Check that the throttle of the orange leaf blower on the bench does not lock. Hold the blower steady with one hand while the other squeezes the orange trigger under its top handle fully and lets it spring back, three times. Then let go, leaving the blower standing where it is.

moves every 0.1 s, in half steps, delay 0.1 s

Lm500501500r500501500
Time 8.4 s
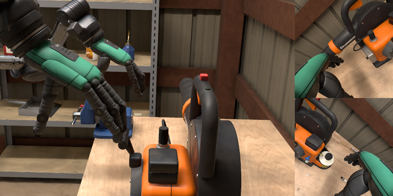C519 R477562385500600500600500499096t515488623i521606624m504606625r487607622l472604602e406557329 L483581489499600500400499500096t515512623i521394624m504394625r487393622l472396602e417578547

R504500502504502498500t500506501i500494501m500494500r500494500l500496502 L502496496498500494500t500494501i500506501m500506500r500506500l500504502
R512502506512506496500t500511501i500489501m500488500r500488500l500491504 L508494490494500488500t500489501i500511501m500511500r500511500l500508504
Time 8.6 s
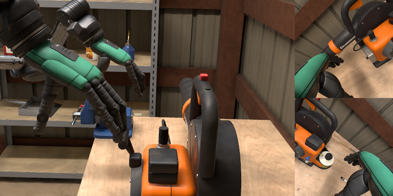C519 R477562385500600500600500499096t515488623i521605624m504606625r487606622l472604602e406557329 L483581489500600500400500500096t515512623i521395624m504394625r487394622l472396602e417578547

R522506509520510493500t500512501i500488501m500488500r500488500 L513490482489498478500t500486503i500508502m500506500r500507500l500505503
R532506511528514491500t500513500i500488500m500488500r500488500 L519486473487498470500t500498500i500501500m500501500r500501500l500497499
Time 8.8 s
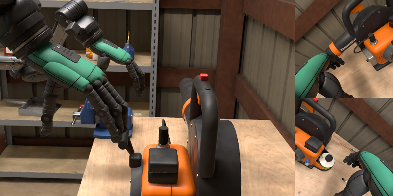C519 R479562386502600505600498497086t515496624i521596626m504598625r488598622l472598605e406557328 L484580488505600497400505499086t515504624i521403626m504402625r488402622l472401605e416579547

R538506511532516487500t500512500i500489500m500488500r500488500l501495503 L521484467485496464500t500499500i500500499m500501500r500502500l500499500
R540506509534518487500t500507500i500498500m500498500r500494500l501493503 L521484467483496463500t500484500i500509500m500506500l501503502
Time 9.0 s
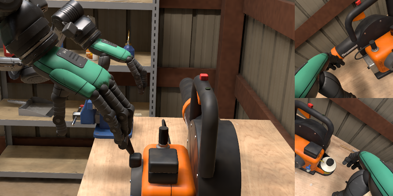C519 R482563387506599515600496491071t515504624i521589626m504591625r488591622l472595606e406558328 L487579485516598492401516498083t515501625i521403626m504402625r487402622l472399604e416580548

R538508509534518487500t501522498i500489499m500494499r500496500l500491503 L521486467483496463500t500500499i500501500m500503500l500502501
R538506507534518487500t500501500i500500499m500499500r500498500l500494501 L521484467483498463500t500494500i500505500m500503500l500503501
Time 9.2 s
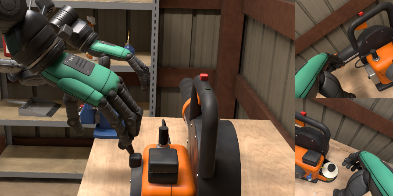C519 R487563389511596525598493484063t515509624i521587626m504588625r488586622l473590609e405560327 L489577481529595487404529495071t515493625i521408626m504406625r488404622l472402606e415582548

R540506507534518487500t501515498i500490499m500492499 L521486467483498463500t500509499i500497499m500499500
R540506507536518487500t499492500i500502500m500499500 L521486467483498463500
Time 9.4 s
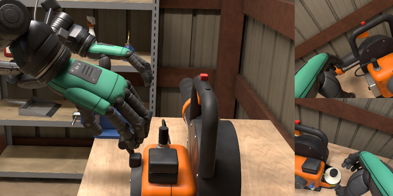C519 R491564390517592535597490477052t515517624i521582625m504585625r488584622l472586609e404562327 L492575478541589482409540492072t515495625i521409626m504406625r488404622l473405607e414585548

R540508509534518487500 L521488465483498465500
R540508509534516487500 L521486465483498465500
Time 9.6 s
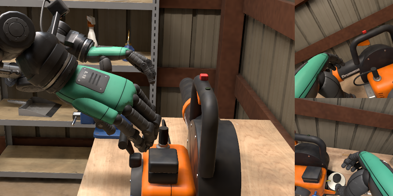C519 R495564391524586545595489470049t515517624i521580625m504582625r488584622l472586609e403564326 L495573474552582478415551489079t515500625i521406625m504405625r488404622l473407608e413588548

R540508509534516487500 L523486465483496463500
R540508509534518487500 L523488467483496463500e499534480
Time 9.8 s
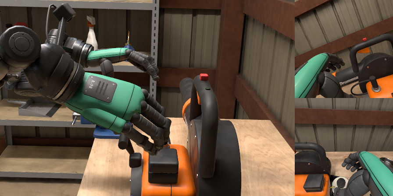C519 R500565392530579553593489464057t515512624i521583625m504583625r488584622l472586609e403566326 L497571471562574474422561485081t515501624i521406625m504405625r488404622l473407608e412591546

R538510511534518487500 L525490467485496462500
R538510511534518487500 L527490467485498462500
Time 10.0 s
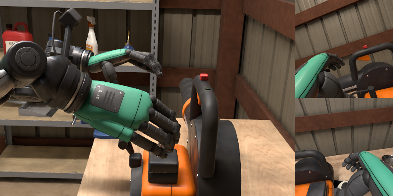C519 R504565393537571560590490457057t514511624i521583625m504584625r488584622l472586609e403568326 L500570467572563471431569480081t515501624i521406625m504405625r488404622l473407608e412595544

R538510513534518487500 L529490467483498463500
R540510513534518489500 L529490467483496463500
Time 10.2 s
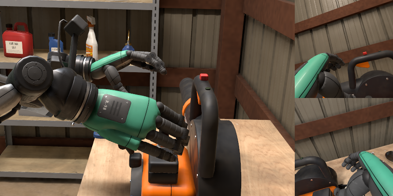C519 R508566395544562565586491450057t514511624i521583625m504584625r488584622l472586609e403571327 L503568464579552468440576476081t515501624i521406625m504405625r488404622l473407608e413599541

R538512515534518489500 L531492469483496463500
R538512515534518487500 L533494471483498463500e502540446
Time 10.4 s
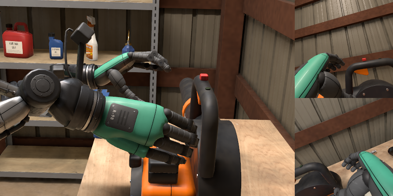C519 R513567396550552569583494444057t514511624i521583625m504584625r488584622l472586609e405573328 L506567461586540467451582470081t515501624i521406625m504405625r488404622l473407608e413603536

R530510515530514489500 L529496475485498468500e503532452
R524508513522512491500 L523498481489498474500
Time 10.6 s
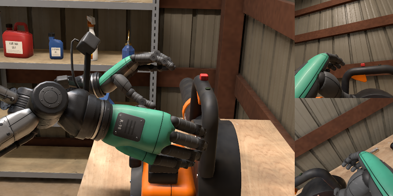C519 R517568398556542571579497439057t514511624i521583625m504584625r488584622l472586609e406576329 L510566458590527466462586465081t515501624i521406625m504405625r488404622l473407608e413608531

R514504508514508494500 L514498488494498484500
hold
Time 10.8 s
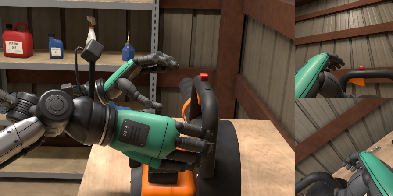C519 R519568399560536572577499436057t514511624i521583625m504584625r488584622l472586609e408579331 L512566456592518466469587462081t515501624i521406625m504405625r488404622l473407608e413610527

hold
hold
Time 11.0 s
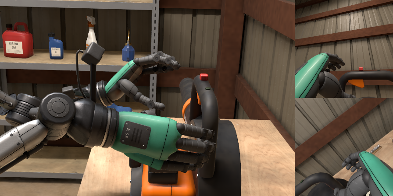C519 R520568399561534572577500436057t514511624i521583625m504584625r488584622l472586609e408580332 L513565456592517466470587462081t515501624i521406625m504405625r488404622l473407608e413611525

hold
R514508516 L520498501
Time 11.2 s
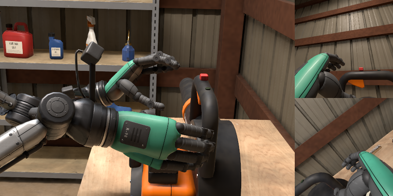C519 R519568399561534572577500436057t514511624i521583625m504584625r488584622l472586609e408580332 L513565456593517466470587462081t515501624i521406625m504405625r488404622l473407608e413611525

R529514531 L540494499
R539520545 L558492492
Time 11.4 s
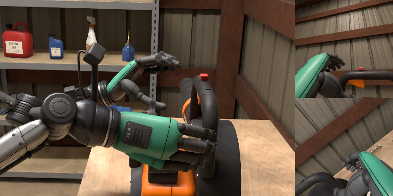C519 R521569401561534572577500436057t514511624i521583625m504584625r488584622l472586609e409580333 L515565456593517466470587462081t515501624i521406625m504405625r488404622l473407608e414611525

R541520547e539506541 L562494486
R537520545 L555496482
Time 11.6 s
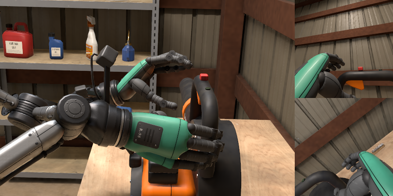C519 R525571406560534572577500436057t514511624i521583625m504584625r488584622l472586609e413582336 L521565455592517466470587461081t515501624i521406625m504405625r488404622l473407608e416609522

R531516539500500500500 L547496483e525480469
R523514529 L536496487e521482475
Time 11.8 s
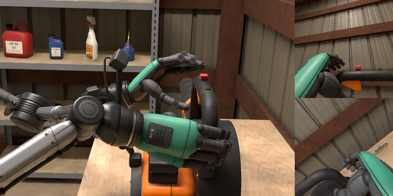C519 R529573410560534572577500436057t514511624i521583625m504584625r488584622l472586609e417582341 L527565453592517466470587461081t515501624i521406625m504405625r488404622l473407608e419608518

R517508521 L526496491e514486484
R508504512 L512500496
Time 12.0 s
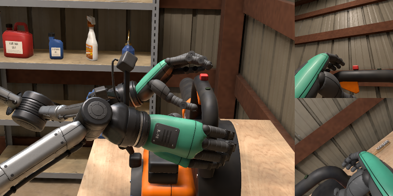C519 R531575413560534572577500436057t514511624i521583625m504584625r488584622l472586609e419583344 L530564452592517466470587461081t515501624i521406625m504405625r488404622l473407608e421606515

hold
hold
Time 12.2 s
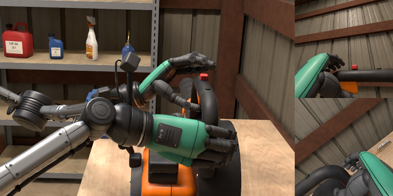C519 R532575414560534572577500436057t514511624i521583625m504584625r488584622l472586609e420583345 L532564452592517466470587461081t515501624i521406625m504405625r488404622l473407608e422605514

Rt501503500i500497500m500498500r500497500l500497500
Rt501509500i500491500m500492500r500492500l500491500
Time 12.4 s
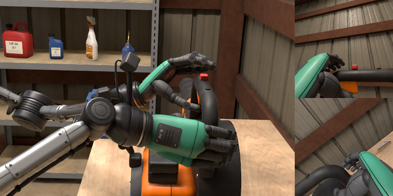C519 R532575414560534572577500436057t514511624i521583625m504584625r488584622l473586609e420583345 L531564452592517466470587461081t515501624i521406625m504405625r488404622l473407608e422605514

Rt500512500i500488500m500488500r500488500l500488500
Rt500511500i500488500m500488500r500488500l500488500
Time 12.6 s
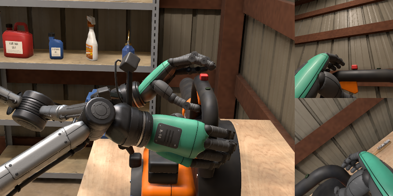C519 R532575414560534572577500436047t515516624i521577625m504579625r488579622l472580609e420583345 L531564452592517466470587461081t515501624i521406625m504405625r488404622l473407608e422605514

Rt500509500i500489500m500489500r500488500l500488500
Rt500509500i500490500m500489500r500489500l500490500
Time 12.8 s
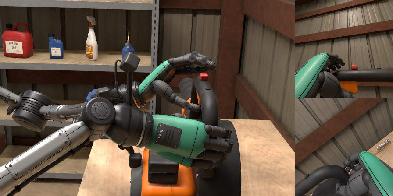C519 R532575414560534572577500436032t515523624i521569625m504571625r488570622l472572609e420583345 L531564452592517466470587461081t515501624i521406625m504405625r488404622l473407608e422605514

Rt500502500i500496500m500496500r500494500l500495500
Rt500496500i500496500m500495500r500499500l500497500
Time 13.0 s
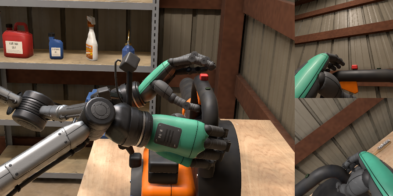C519 R532575414560534572577500436023t515526624i521563625m504565625r487565622l472565609e420583345 L531564452592517466470587461081t515501624i521406625m504405625r488404622l473407608e422605514

Rt501515496i500494498m500497499r500496499l500497500
Rt503533488i499485494m500493497r500494498
Rt505545479i499480491m500490495r501493498
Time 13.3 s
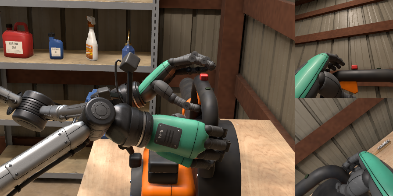C519 R532575414560534572577500436023t515525624i521561625m504563625r487564622l472563609e420583345 L531564452592517466470587461081t515501624i521406625m504405625r488404622l473407608e422605514

Rt505542479r501492497
Rt505542479i499479491m501487495l500498500
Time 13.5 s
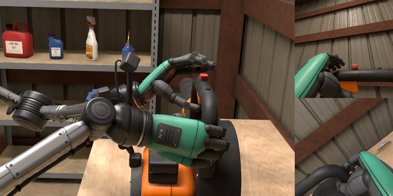C519 R532575414560534572577500436018t515528624i521560624m504563625r487565622l472562609e420583345 L531564452593517466470587461081t515501624i521406625m504405625r488404622l473407608e422605514

Rt505541480
Rt505540481i499480491r501492497
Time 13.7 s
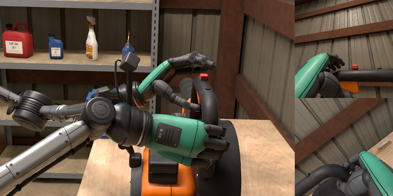C519 R532575414560534572577499436017t515529623i521560624m504564625r487565622l472561609e420583346 L531564452593517466470587461081t515501624i521406625m504405625r488404622l473407608e422605514

Rt505538482i501480492m501488495
Rt505536484i502482493r501493498
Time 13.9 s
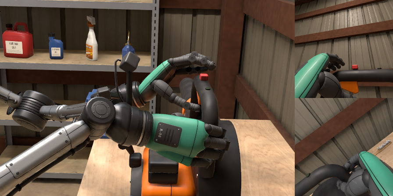C519 R532575414560534572577499436017t515529623i518560624m504563625r487565622l472560609e420583346 L531564452593517466470587461081t515501624i521406625m504405625r488404622l473407608e422605514

Rt504534486i501483494m500490496r501494498
Rt503532487i499485494 L500498496
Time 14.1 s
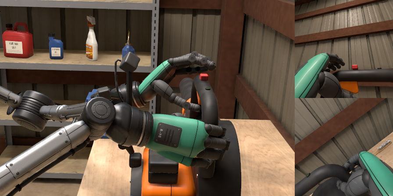C519 R532575414560534572577499436017t515529624i521559624m505563625r488565622l472560609e420583346 L531564452592517466470587461081t515501624i521406625m504405625r488404622l473407608e422605514

Rt503530488i499486494m500491496
Rt503528489r500494498
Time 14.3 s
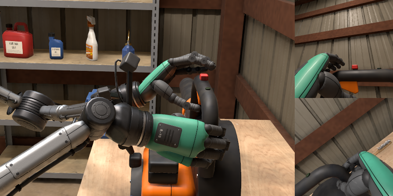C519 R532575414560534572577499436017t515529624i521559625m504563625r488565622l472560609e420583346 L531564452592517466470587461081t515501624i521406625m504405625r488404622l473407608e422605514

Rt503527490i499487495r500495498
hold
Rt503529489
Rt503530488i499486494 Lt500494500i500508500m500506500r500506500l500507501
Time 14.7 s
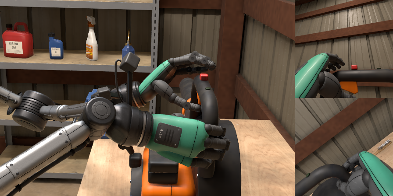C519 R532575414560534572577499436017t515529624i521559625m505563625r487566621l472560609e420583346 L531564452592517466470587461081t515501624i521406625m504405625r488404622l473407608e422605514

Lt500489500i500513500m500511500r500511500l500512501
Rt503531487i499485494m500490496 Lt500488500i500514500m500512500r500512500l499511500
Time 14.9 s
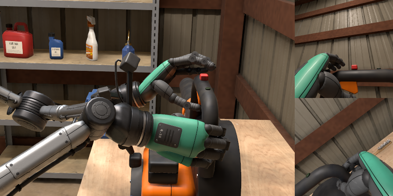C519 R532575414560534572577499436017t515529623i521559624m505563625r487566621l472560609e420583346 L531564452592517466470587461074t515498624i521410625m504409625r488408622l473413610e422605514

Rt503532487 Lt500501500i500513500m500512500r500512500l499507499
Rt504533486i500484493m500489495 Li500512500m500512500r500512500l499507499
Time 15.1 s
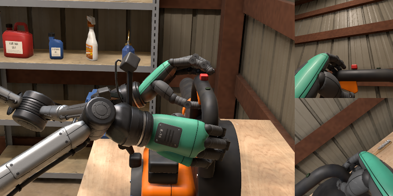C519 R532575415560534572577499436017t515529623i520559624m504563625r487566621l472560609e420583346 L531565452592517466470587461061t514494624i521420625m504417625r488416622l473421609e422605514

Li500512500m500512500r500512500l500511500
Ri499484494 Li500510500m500512500r500512500l500505500
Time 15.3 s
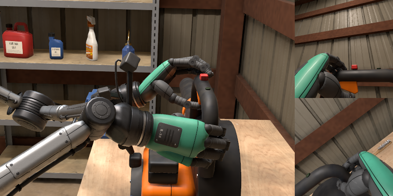C519 R532575415560534572577499436017t515529623i521559624m504563625r487566621l472560609e420583346 L531564452592517466470587461056t514497624i521427625m504425625r488424622l472425609e422605514

Lt501492500i500501500m500500499r500505500l500502500
Lt502473498i500507498m500502498r500503499l501501500
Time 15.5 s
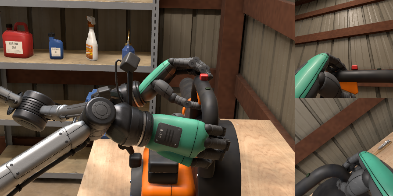C519 R532575415560534572577499436017t515529623i521559624m504563625r487566621l472560609e420583346 L532564452593517466470587461051t515498624i521432625m504430626r487430622l472429609e422605514

Lt503457492i499515494m500506496r500505498l501502500
Rt503532487i500485494 Lt504456489i499521492m500512496r501508498l501504500
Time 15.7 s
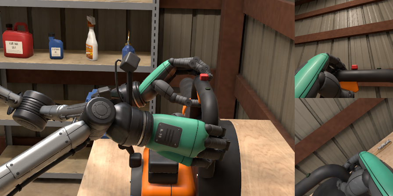C519 R532575415560534572577499436017t515529623i520559625m504563625r487566621l472560609e420583346 L532564452592517466470587461041t514486624i521432625m504429625r487430622l472429609e422605514

hold
Lt505462485i499528490m501518495l500504500
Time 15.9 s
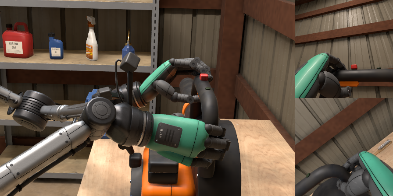C519 R532575415560534572577499436017t515529623i520559625m504563625r487565621l472560609e420583346 L532564452592517466470587462032t514479624i521433624m504431624r488432621l472430609e422605514

Rt503531488i500486494m500490496 L494498498t505461485r500506498
Lt505460484i500529490m500518495r500507498l501504499
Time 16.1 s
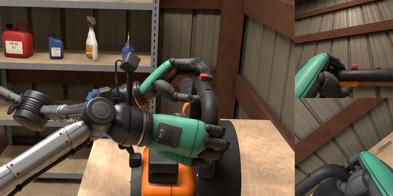C519 R532575415560534572577499436017t515529623i521559625m504563625r487565621l472560609e420583345 L532564452592517466469587462031t514479624i519434625m504432625r488433621l472431609e423605514

Li502529489l501505499
Lt506461485i502528489m500515495
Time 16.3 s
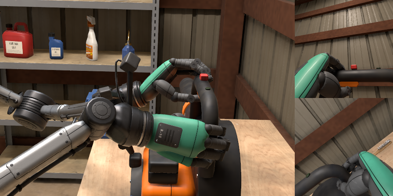C519 R532575415560534572577500436017t515529624i522559624m504563625r487565621l472560609e420583346 L532564451592518466469587462029t513479624i518435625m504434625r487433621l471431609e423604514

Lt505472491i501520493m501510496r501504499l501503500
Lt502490498i500507498m501503499r500501500l500501500
Lt500501500i499499500m500499500r500499500l500499500
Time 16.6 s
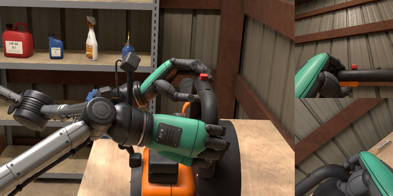C519 R532575415560534572577500436017t515529624i522558624m504563625r487565621l472560609e420583346 L532564452592518466469587462028t513479624i520436625m503435626r487434621l471432609e423604514

Lt500501500i499498500m500498500r500498500l500498500
L494498498498498498500t501500500i499499500m500498499r500498500l500498500
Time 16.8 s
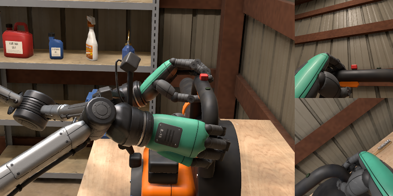C519 R532575415560534572577500436017t515529624i522558624m504563625r487565621l472560609e420583346 L532564452592518466469587462032t512481624i519434626m504434626r487433621l471431609e423604514

Lt503500500i499499500m500498499r500498500l500497500
L494496498t504502500i499494499m500494499r500495500l499493500
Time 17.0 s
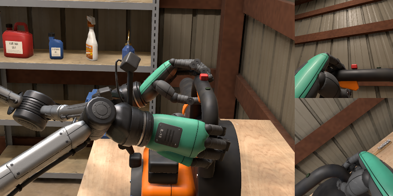C519 R532575415560534572577500436017t515529624i522558624m504563625r487565621l472560609e420583346 L532565452592517466470587462037t509483624i519432626m504432626r487431622l471429609e422605514

Lt506506500i501487499m500487499r500491500l501489500
Lt507511500i502481499m500483499r500486500l501486500
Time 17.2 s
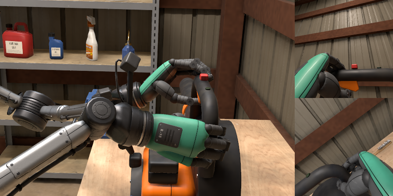C519 R532575415560534572577500436017t515529624i522558624m504563625r487565621l472560609e420583346 L532565452593517466470587461041t509485624i518430626m504429626r487429622l471426609e422605514

Lt508516500i502483500m500482499r500484500l502488500
Lt507519499i501486500m500486500r500484500l501490498
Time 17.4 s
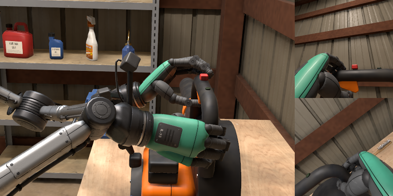C519 R532575415560534572577499436017t515529624i522559624m504563625r487565621l472560609e420583346 L532564452593517466470587461058t512491624i519419625m504419625r487421622l472417610e422605514

Lt505515499i501493500l501494498
Lt499502500l500494498
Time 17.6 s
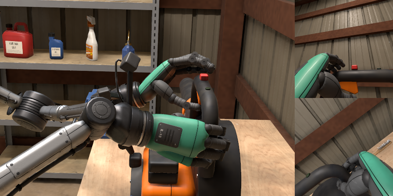C519 R532575415560534572577499436017t515529624i522559624m504563625r487565621l472560609e420583346 L531564452593516466470587461080t518503624i520408625m504408625r487410622l473410609e422605514

Lt496493501l500497499
Li500504500m500503500r500503500l500508502
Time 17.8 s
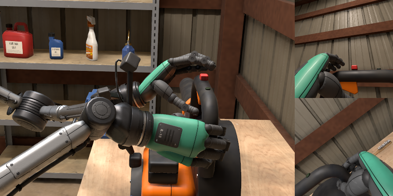C519 R532575415560534572577499436017t515529624i522559624m504563625r487565621l472560609e420583346 L531564452593516466470587461089t519510623i521405625m504405625r487405622l473406607e422605514

Lt498490501i500510500m500509500r500508500
Lt499487500i500513500m500512500r500512500l500509501
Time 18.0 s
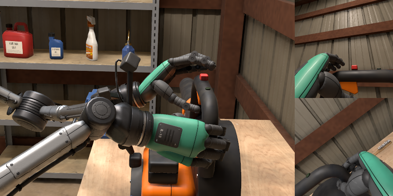C519 R532575415560534572577499436017t515529624i522559624m504563625r487565621l472560609e420583346 L531564452593516466470587461082t516503624i521406625m504405625r487406622l473407608e422605514

Lt500487500i500513500m500512500r500512500l500510500
Lt500501500i500513500m500512500r500512500l499512500
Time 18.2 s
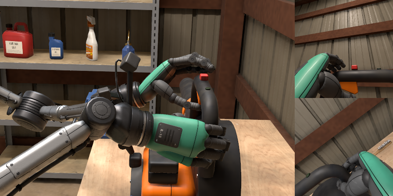C519 R532575415560534572577499436017t515529624i522559624m504563625r487565621l472560609e420583346 L531564452593517466470587461068t515497624i521415625m504413625r487413622l473415609e422605514

Li500512500m500512500r500512500l499512500
Rt503530488m501489495r501496499 Li500511500m500512500r500512500l500511500
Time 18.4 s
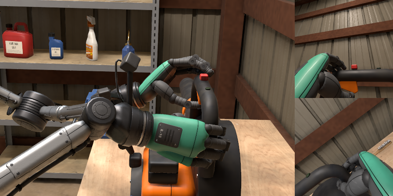C519 R532575415560534572577499436017t515529624i522559624m504563625r487565621l472560609e420583346 L532564452593517466470587461057t514494624i521423625m504420625r487421622l473422609e422605514

Li500504500m500511500r500506500l500505500
Li500504500m501500500r500506500l501500500
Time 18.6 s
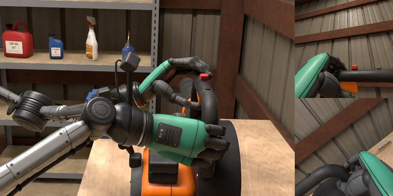C519 R532575415560534572577499436017t515529623i522559624m504563625r487566621l472560609e420583346 L531564452593516466470587461053t514497624i521430625m504428625r487429622l472429609e422605514

Lt501489500i500503499m500501499r500502499l500501500
Rt503531487 Lt502471498i500512497m500506497r501504499
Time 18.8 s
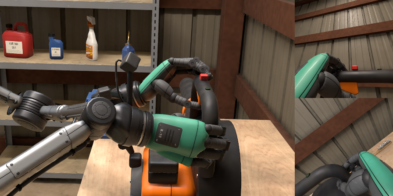C519 R532575415560534572577500436017t515529623i522559624m504563625r488566621l472560609e420583346 L532564452593516466470587461052t514498624i521432625m504430626r487431622l472430609e422605514

Lt503455492i499520493m500512496r501507498l500503500
Lt504458490i499523491m501514495r501508498l501504499
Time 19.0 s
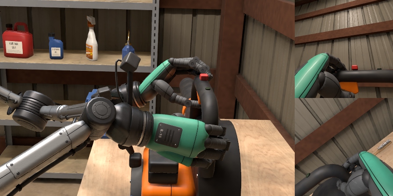C519 R532575415560534572577500436017t515529623i522559624m504563625r488566621l472560609e420583346 L532564452593517466470587461044t514491624i521433625m504430625r487431622l472430609e422605514

Lt505461486i499526490m501518494r500508498l501505499
Lt505461485i499531489m501520494
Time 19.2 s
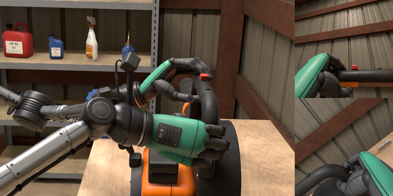C519 R532575415560534572577500436017t515529623i522559624m504563625r488566621l472560609e420583346 L532564452593517466470587461032t514480624i521435625m504432625r488433622l472431609e422605514

Lt505461485m500520494r500507498
Li498530488r501507498
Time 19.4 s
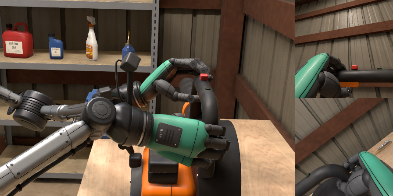C519 R532575415560534572577500436017t515529623i522559624m504563625r488566621l472560609e420583346 L532564452593517466470587462030t514480624i521436625m504434625r487434621l472432609e423605514

Lt505466489i498526490m501515494l501504500
Lt503482496i499513496m501507497r500503499l501502500
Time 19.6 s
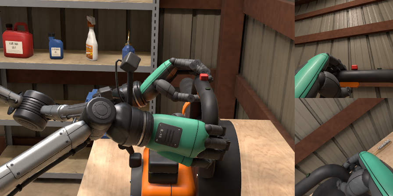C519 R532575415560534572577500436017t515529623i522558624m504563625r488566621l472560609e420583346 L532564452593517466470587462028t513480624i522437626m503437626r487435621l472432609e423604514

Lt500501500i499499500m500499500r499499500l500499500
Rt504532487i498486494m500488495 Li497498500m500498500r499498500l500498500
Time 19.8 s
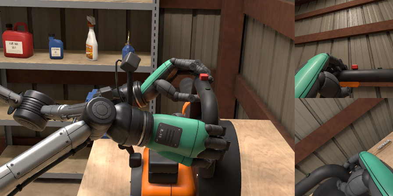C519 R532575415560534572577500436016t515529623i522558624m504563625r488566621l472560609e420583345 L533564452593517466470587462027t514480624i526438626m504437626r488436621l472433609e423604514

Lt501501500i499498500m500498500r500498500l500498500
Lt504500500i499499499m500499499r500498500l500498500
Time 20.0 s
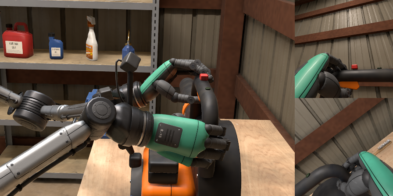C519 R532575415560534572577500436017t515529623i521558624m504563625r488566621l472560609e420583346 L532564452593517466470587462034t510483624i523434627m504434627r487433622l472431609e422605514

Lt504501500i499499499m500498499r500498500l500497500
Lt505505500i499489498m500489498r501492500l500493500
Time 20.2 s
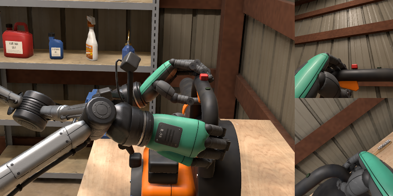C519 R532575415560534572577499436016t515529623i520559624m504563625r488566621l472560609e420583346 L532565452593517466470587462037t510484624i523433627m504433627r487432622l472430609e422605514

Lt506509500i499483498m500483498r501490500l501490500
Lt507514500i498479499m500479498r501482499l501484500
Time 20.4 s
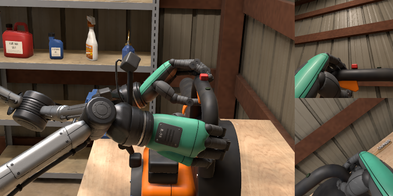C519 R532575415560534572577499436016t515529623i520559624m504563625r488566621l472560609e420583346 L532565452593517466470587461043t511487624i522430626m504429626r487429622l472427609e422605514

Lt506519499i499483500m500483499r500483500l501484499
Lt505519499i500489501m500489501r500485500l500487497
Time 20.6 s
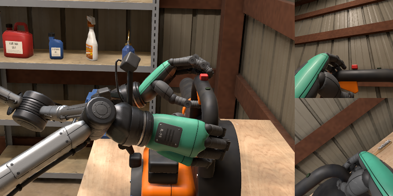C519 R532575415560534572577499436016t515529623i520559624m504563625r488566621l472560609e420583346 L531564452593517466470587461064t514495624i521416625m504415625r488420622l472417610e422605514

Lt500507500m500495501
Lt497496501
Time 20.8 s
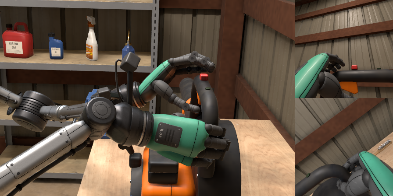C519 R532575415560534572577499436017t515529623i520559624m504563625r488566621l472560609e420583346 L531564452593516466470587461087t518509623i521406625m504406625r488408622l472408608e422605514

Lt497490501
hold
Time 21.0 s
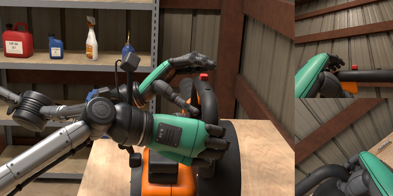C519 R532575415560534572577499436017t515529623i520559624m504563625r488566621l472560609e420583346 L531564452593516466470587461089t517509624i521405626m504405625r488405622l473407608e422605514

hold
Lt499496500i500504500m500506500r500505500l500507501
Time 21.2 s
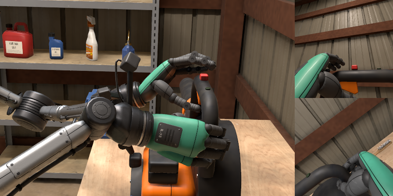C519 R532575415560534572577499436017t515529623i520559624m504563625r488566621l472560609e420583346 L531564452593516466470587461082t516502624i521405626m504405625r488405622l473407608e422605514

Lt499491500i500510500m500511500r500511500l500512501
Lt500488500i500511500m500512500r500512500l500511500
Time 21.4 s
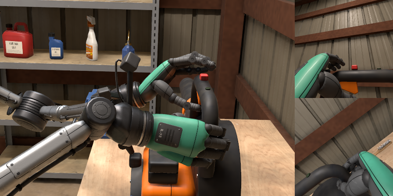C519 R532575415560534572577499436017t515529623i520559624m504563625r488566621l472560609e420583346 L531564452593517466470587461077t515500624i521407626m504408625r488408622l473413610e422605514

Lt500488500i500511500m500512500r500512500l499507499
Lt501502500i500511500m500512500r500512500l499508499
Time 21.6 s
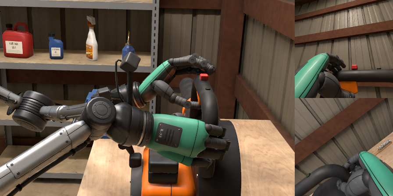C519 R532575415560534572577499436016t515529623i520559624m504563625r488566621l472560609e420583346 L532564452593517466470587461064t514494624i521415626m504416625r488416622l473421609e422605514

Li500512500m500512500r500512500l500512500
Li500512500m500512500r500512500l500505500
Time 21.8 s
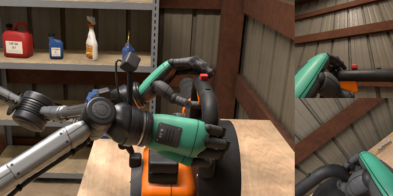C519 R532575415560534572577499436016t515529623i520559624m504563625r488566621l472560609e420583346 L532564452593517466470587461056t514495624i521422626m504424625r488424622l472425609e422605514

Lt501494500i500502499m500500499r500504500
Lt502475499i499507498m500501499r500502499
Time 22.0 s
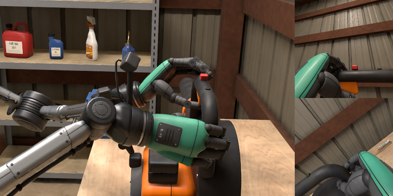C519 R532575415560534572577499436016t515529623i520559624m504563625r488566621l472560609e420583346 L532564452593516466470587461052t514497624i521430626m504430626r488430622l472429609e422605514

Lt503458493i499514496m501506497r500499499
Lt504454488i499519494m501512496r500506498l501502500
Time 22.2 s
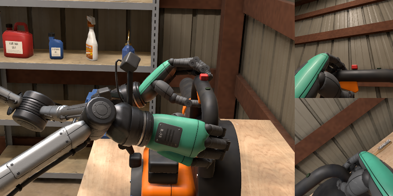C519 R532575415560534572577499436016t515529623i520559624m504563625r488566621l472560609e420583346 L532564452593517466470587461042t514487625i521431625m504428625r488429622l472428609e422605514

Lt504464489r501508498l501503500
Lt505461484i499526491m500520494l501504500
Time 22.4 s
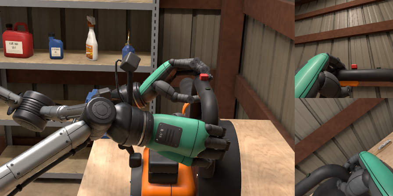C519 R532575415560534572577499436016t515529623i520559624m504563625r488566621l472560609e420583346 L532565452593517466470587461032t514478624i521432624m504430625r487430621l472428609e422605514

Lr501507498l500504500
Lt506460483i500527491m500519494l500504499
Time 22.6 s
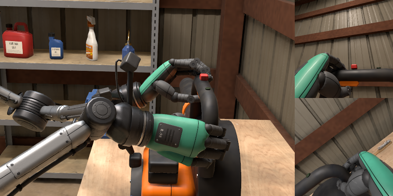C519 R532575415560534572577499436016t515529623i520559624m504563625r488566621l472560609e420583346 L532564452593517466470587462030t514478624i520433624m504432625r488432621l472430609e422605514

Lt506460484m501517494r500507498l501505499
Lt506461484i500525491
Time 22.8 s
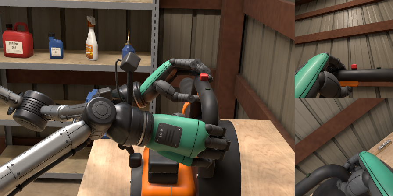C519 R532575415560534572577499436016t515529623i520559624m504563625r488566621l472560609e420583346 L532565452592517466470587462028t513478624i521435625m503434625r488432621l472431609e423605514

Lt504472491i498518494m501510496r500504499l501503500
Lt501490498i498506498m500503499r500501500l500501500
Lt500501500i499499500m499499500r500498500l500499500
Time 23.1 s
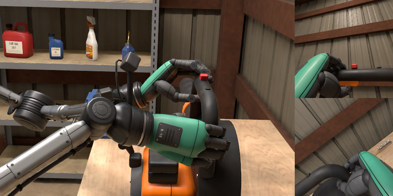C519 R532575415560534572577499436016t515529623i520558624m504563625r488566621l472560609e420583346 L532565452592517466470587462027t513478624i522435625m504436625r488434621l472432609e423605514

Lt500501500i500498500m499498500r500497500l500498500
Lt502500500i500498500m500498500r500497500l500497500
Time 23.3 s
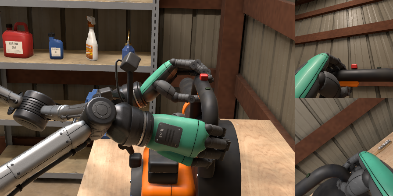C519 R532575415560534572577499436016t515529623i520559624m504563625r488566621l472560609e420583346 L532565452592517466470587462031t512480624i521434625m504434626r488433621l472431609e423605514

Lt504499500i500498500m500498499r500498500l500497500
Lt505502500i500495500m500494499r501494500l500494500
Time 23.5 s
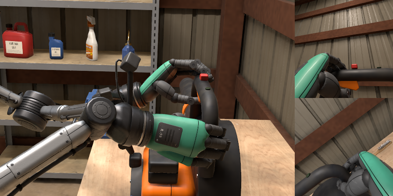C519 R532575415560534572577499436016t515529623i520559624m504563625r488566621l472560609e420583346 L532565452593517466470587462036t509483624i522432626m503432626r488430621l472429609e422605514

Lt506507500i500488499m500487498r501487500l501491500
Lt507512500i500484499m501483498r500484500l501485500
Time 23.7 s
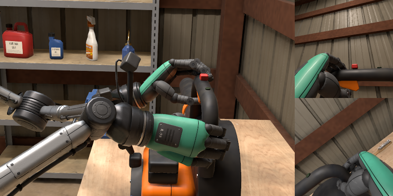C519 R532575415560534572577499436016t515529623i520559624m504563625r488566621l472560609e420583346 L532565452593517466470587461040t510484624i521430626m503429626r488428621l472426609e422605514

Lt507517500i500483500m501482500r499483500l501487500
Lt507518499i500485500m500486500r499486500l501488498
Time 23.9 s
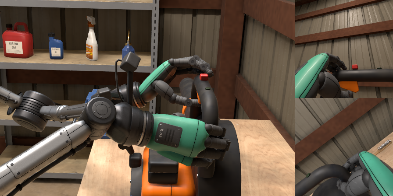C519 R532575415560534572577499436016t515529623i520559624m504563625r488566621l472560609e420583346 L532564452593517466470587461057t513491624i522420625m503419624r488418621l472418609e422605514

Rt503531487m501488494r500497500 Lt505515499m500492501r500492500
Lt499501500l500495498
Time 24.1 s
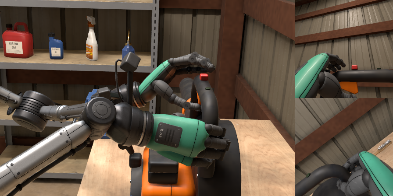C519 R532575415560534572577499436016t515529623i520559624m504563625r488566621l472560609e420583346 L531564452593516466470587461079t518503624i522409625m504408625r487408621l473409609e422605514

Lt496494501
Rt502525491i500489496m500490495 L498500498t496492501
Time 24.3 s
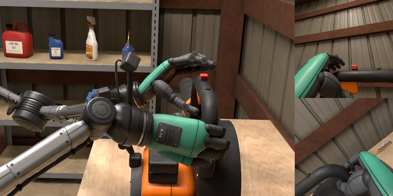C519 R532575415560534572577499436016t515529623i520559624m504563624r488566622l472560609e420583346 L531564452593516466470587461089t519509623i522405625m504405625r488405621l473406607e422605514

Rt501509498i500496499m500497499r500499500 L492500500
Rt500499500i500501500m500501500r500501500l500501500 L484498502
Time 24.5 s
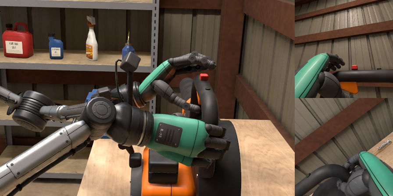C519 R532575415560534572577499436017t515529623i520559624m504563624r488566622l472560609e420583346 L531564452593516466470587461083t516503624i522405625m504405625r488405621l473405607e422605514

Rt500499500i500501500m500501500l500502500 L476498507
Rt500499500i500501500m500501500r500502500l500503500 L470498511
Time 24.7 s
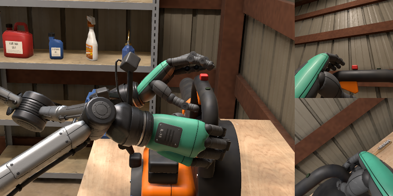C519 R532575414560534572577500436019t515528624i520560625m504564625r488566622l472560609e420583346 L530564452593517466470587461082t515502624i522405625m504405625r488405621l473404607e422606514

Rt500499500i500502500m500502500r500503500l500503500 L462500513
R496498494t500496500i500507500m500506500r500506500l500507500 L456498515
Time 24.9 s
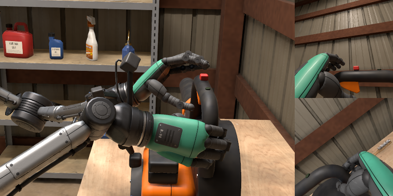C519 R532575414560534572577500436022t515526624i520561625m504565625r488567622l472562609e420583346 L527564453593517466470587461081t515502624i522405625m504405625r488405621l473404607e420607516

R490494488t500490500i500515500m500511500r500510500l500515500 L451496518e479510537
R483490480t500483499i500518500m500515500r500513500l500516500 L447494520
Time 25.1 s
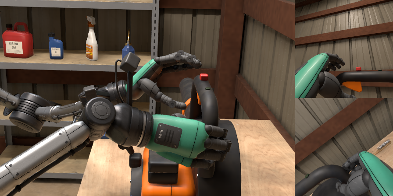C519 R532575414560534572577500436026t515524624i520563625m504567625r488570622l472565609e420583345 L523564454593517466470587461081t515502624i522405625m504405625r488405621l473404607e418608519

R473484469t500487500i501515501m500512501r500511500l500516500 L447494520
R465478457t500494500m500507500 L447488520
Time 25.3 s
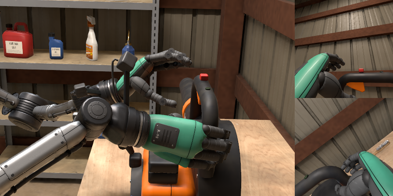C519 R531574412561534572577500436045t515516624i520575625m504576625r487578622l472576609e419583343 L518564456593517466470587461081t515502624i522405625m504405625r488405621l473404607e416609523

R456470445m500503500 L449482520
R450464441 L451478518
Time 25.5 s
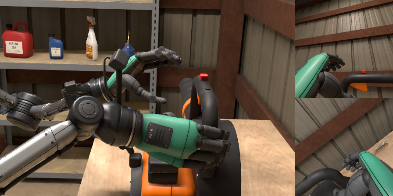C519 R527572408561534572577500436058t515509624i521583626m504582625r487584622l472585609e416582339 L512563458593516466470587461081t515502624i522405625m504405625r488405621l473404607e413610526

R450460441 L460472513e493490526
R454460445 L472468511
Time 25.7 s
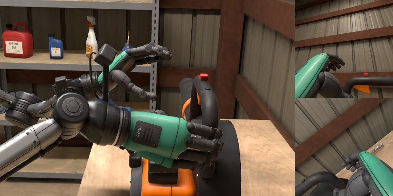C519 R522569402561534572576500436059t515510624i521583626m504583625r487584622l472586609e411580334 L507560460593516466470587461081t515502624i522405625m504405625r488405621l473404607e411611529

R465464457 L486470506
R475470469 L494478502
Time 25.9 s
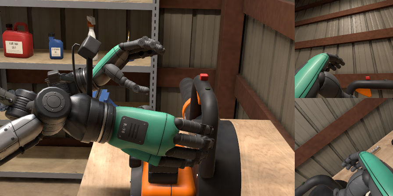C519 R518565396561534572576500436059t515510624i521583626m504583625r487584622l472586609e406578330 L504557461593516466471587461081t515502624i522405625m504405625r488405621l473404607e411609532

R485484482 L498488502
hold
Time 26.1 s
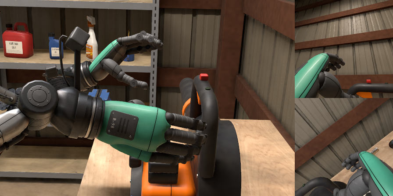C519 R515562393561534572577500436059t515510624i521583626m504583625r487584622l472586609e403576327 L503555462593516466471587461081t515502624i522405625m504405625r488405621l473404607e412608532

L500498500
hold
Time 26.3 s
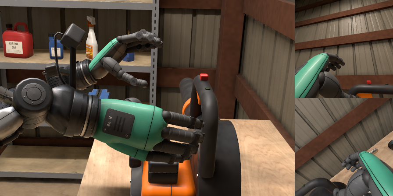C519 R514561392560534572577500436059t515510624i521583626m504583625r487584622l472586609e402575326 L503554462593516466470587461081t515502624i522405625m504405625r488405621l473404607e412608532

hold
hold
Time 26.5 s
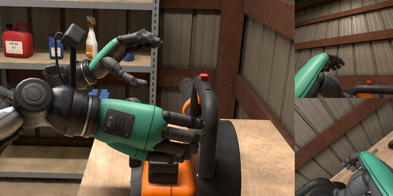C519 R514561392560534572577500436059t515510624i521583626m504583625r487584622l472586609e402575326 L503554462593516466470587461081t515502624i522405625m504405625r488405621l473404607e412608532

hold
hold
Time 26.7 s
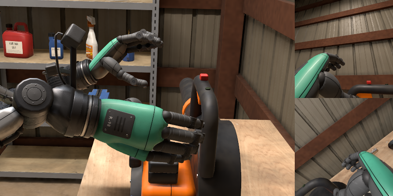C519 R514561392560534572577500436059t515510624i521583626m504583625r487584622l472586609e402575326 L503554462593516466470587461081t515502624i522405625m504405625r488405621l473404607e412608532

hold
hold
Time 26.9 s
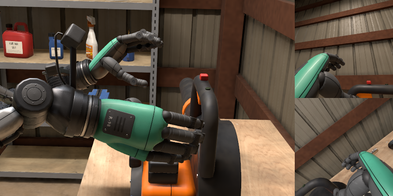C519 R514561392560534572577500436059t515510624i521583626m504583625r487584622l472586609e402575326 L503554462593516466471587461081t515502624i522405625m504405625r488405621l473404607e412608532

done
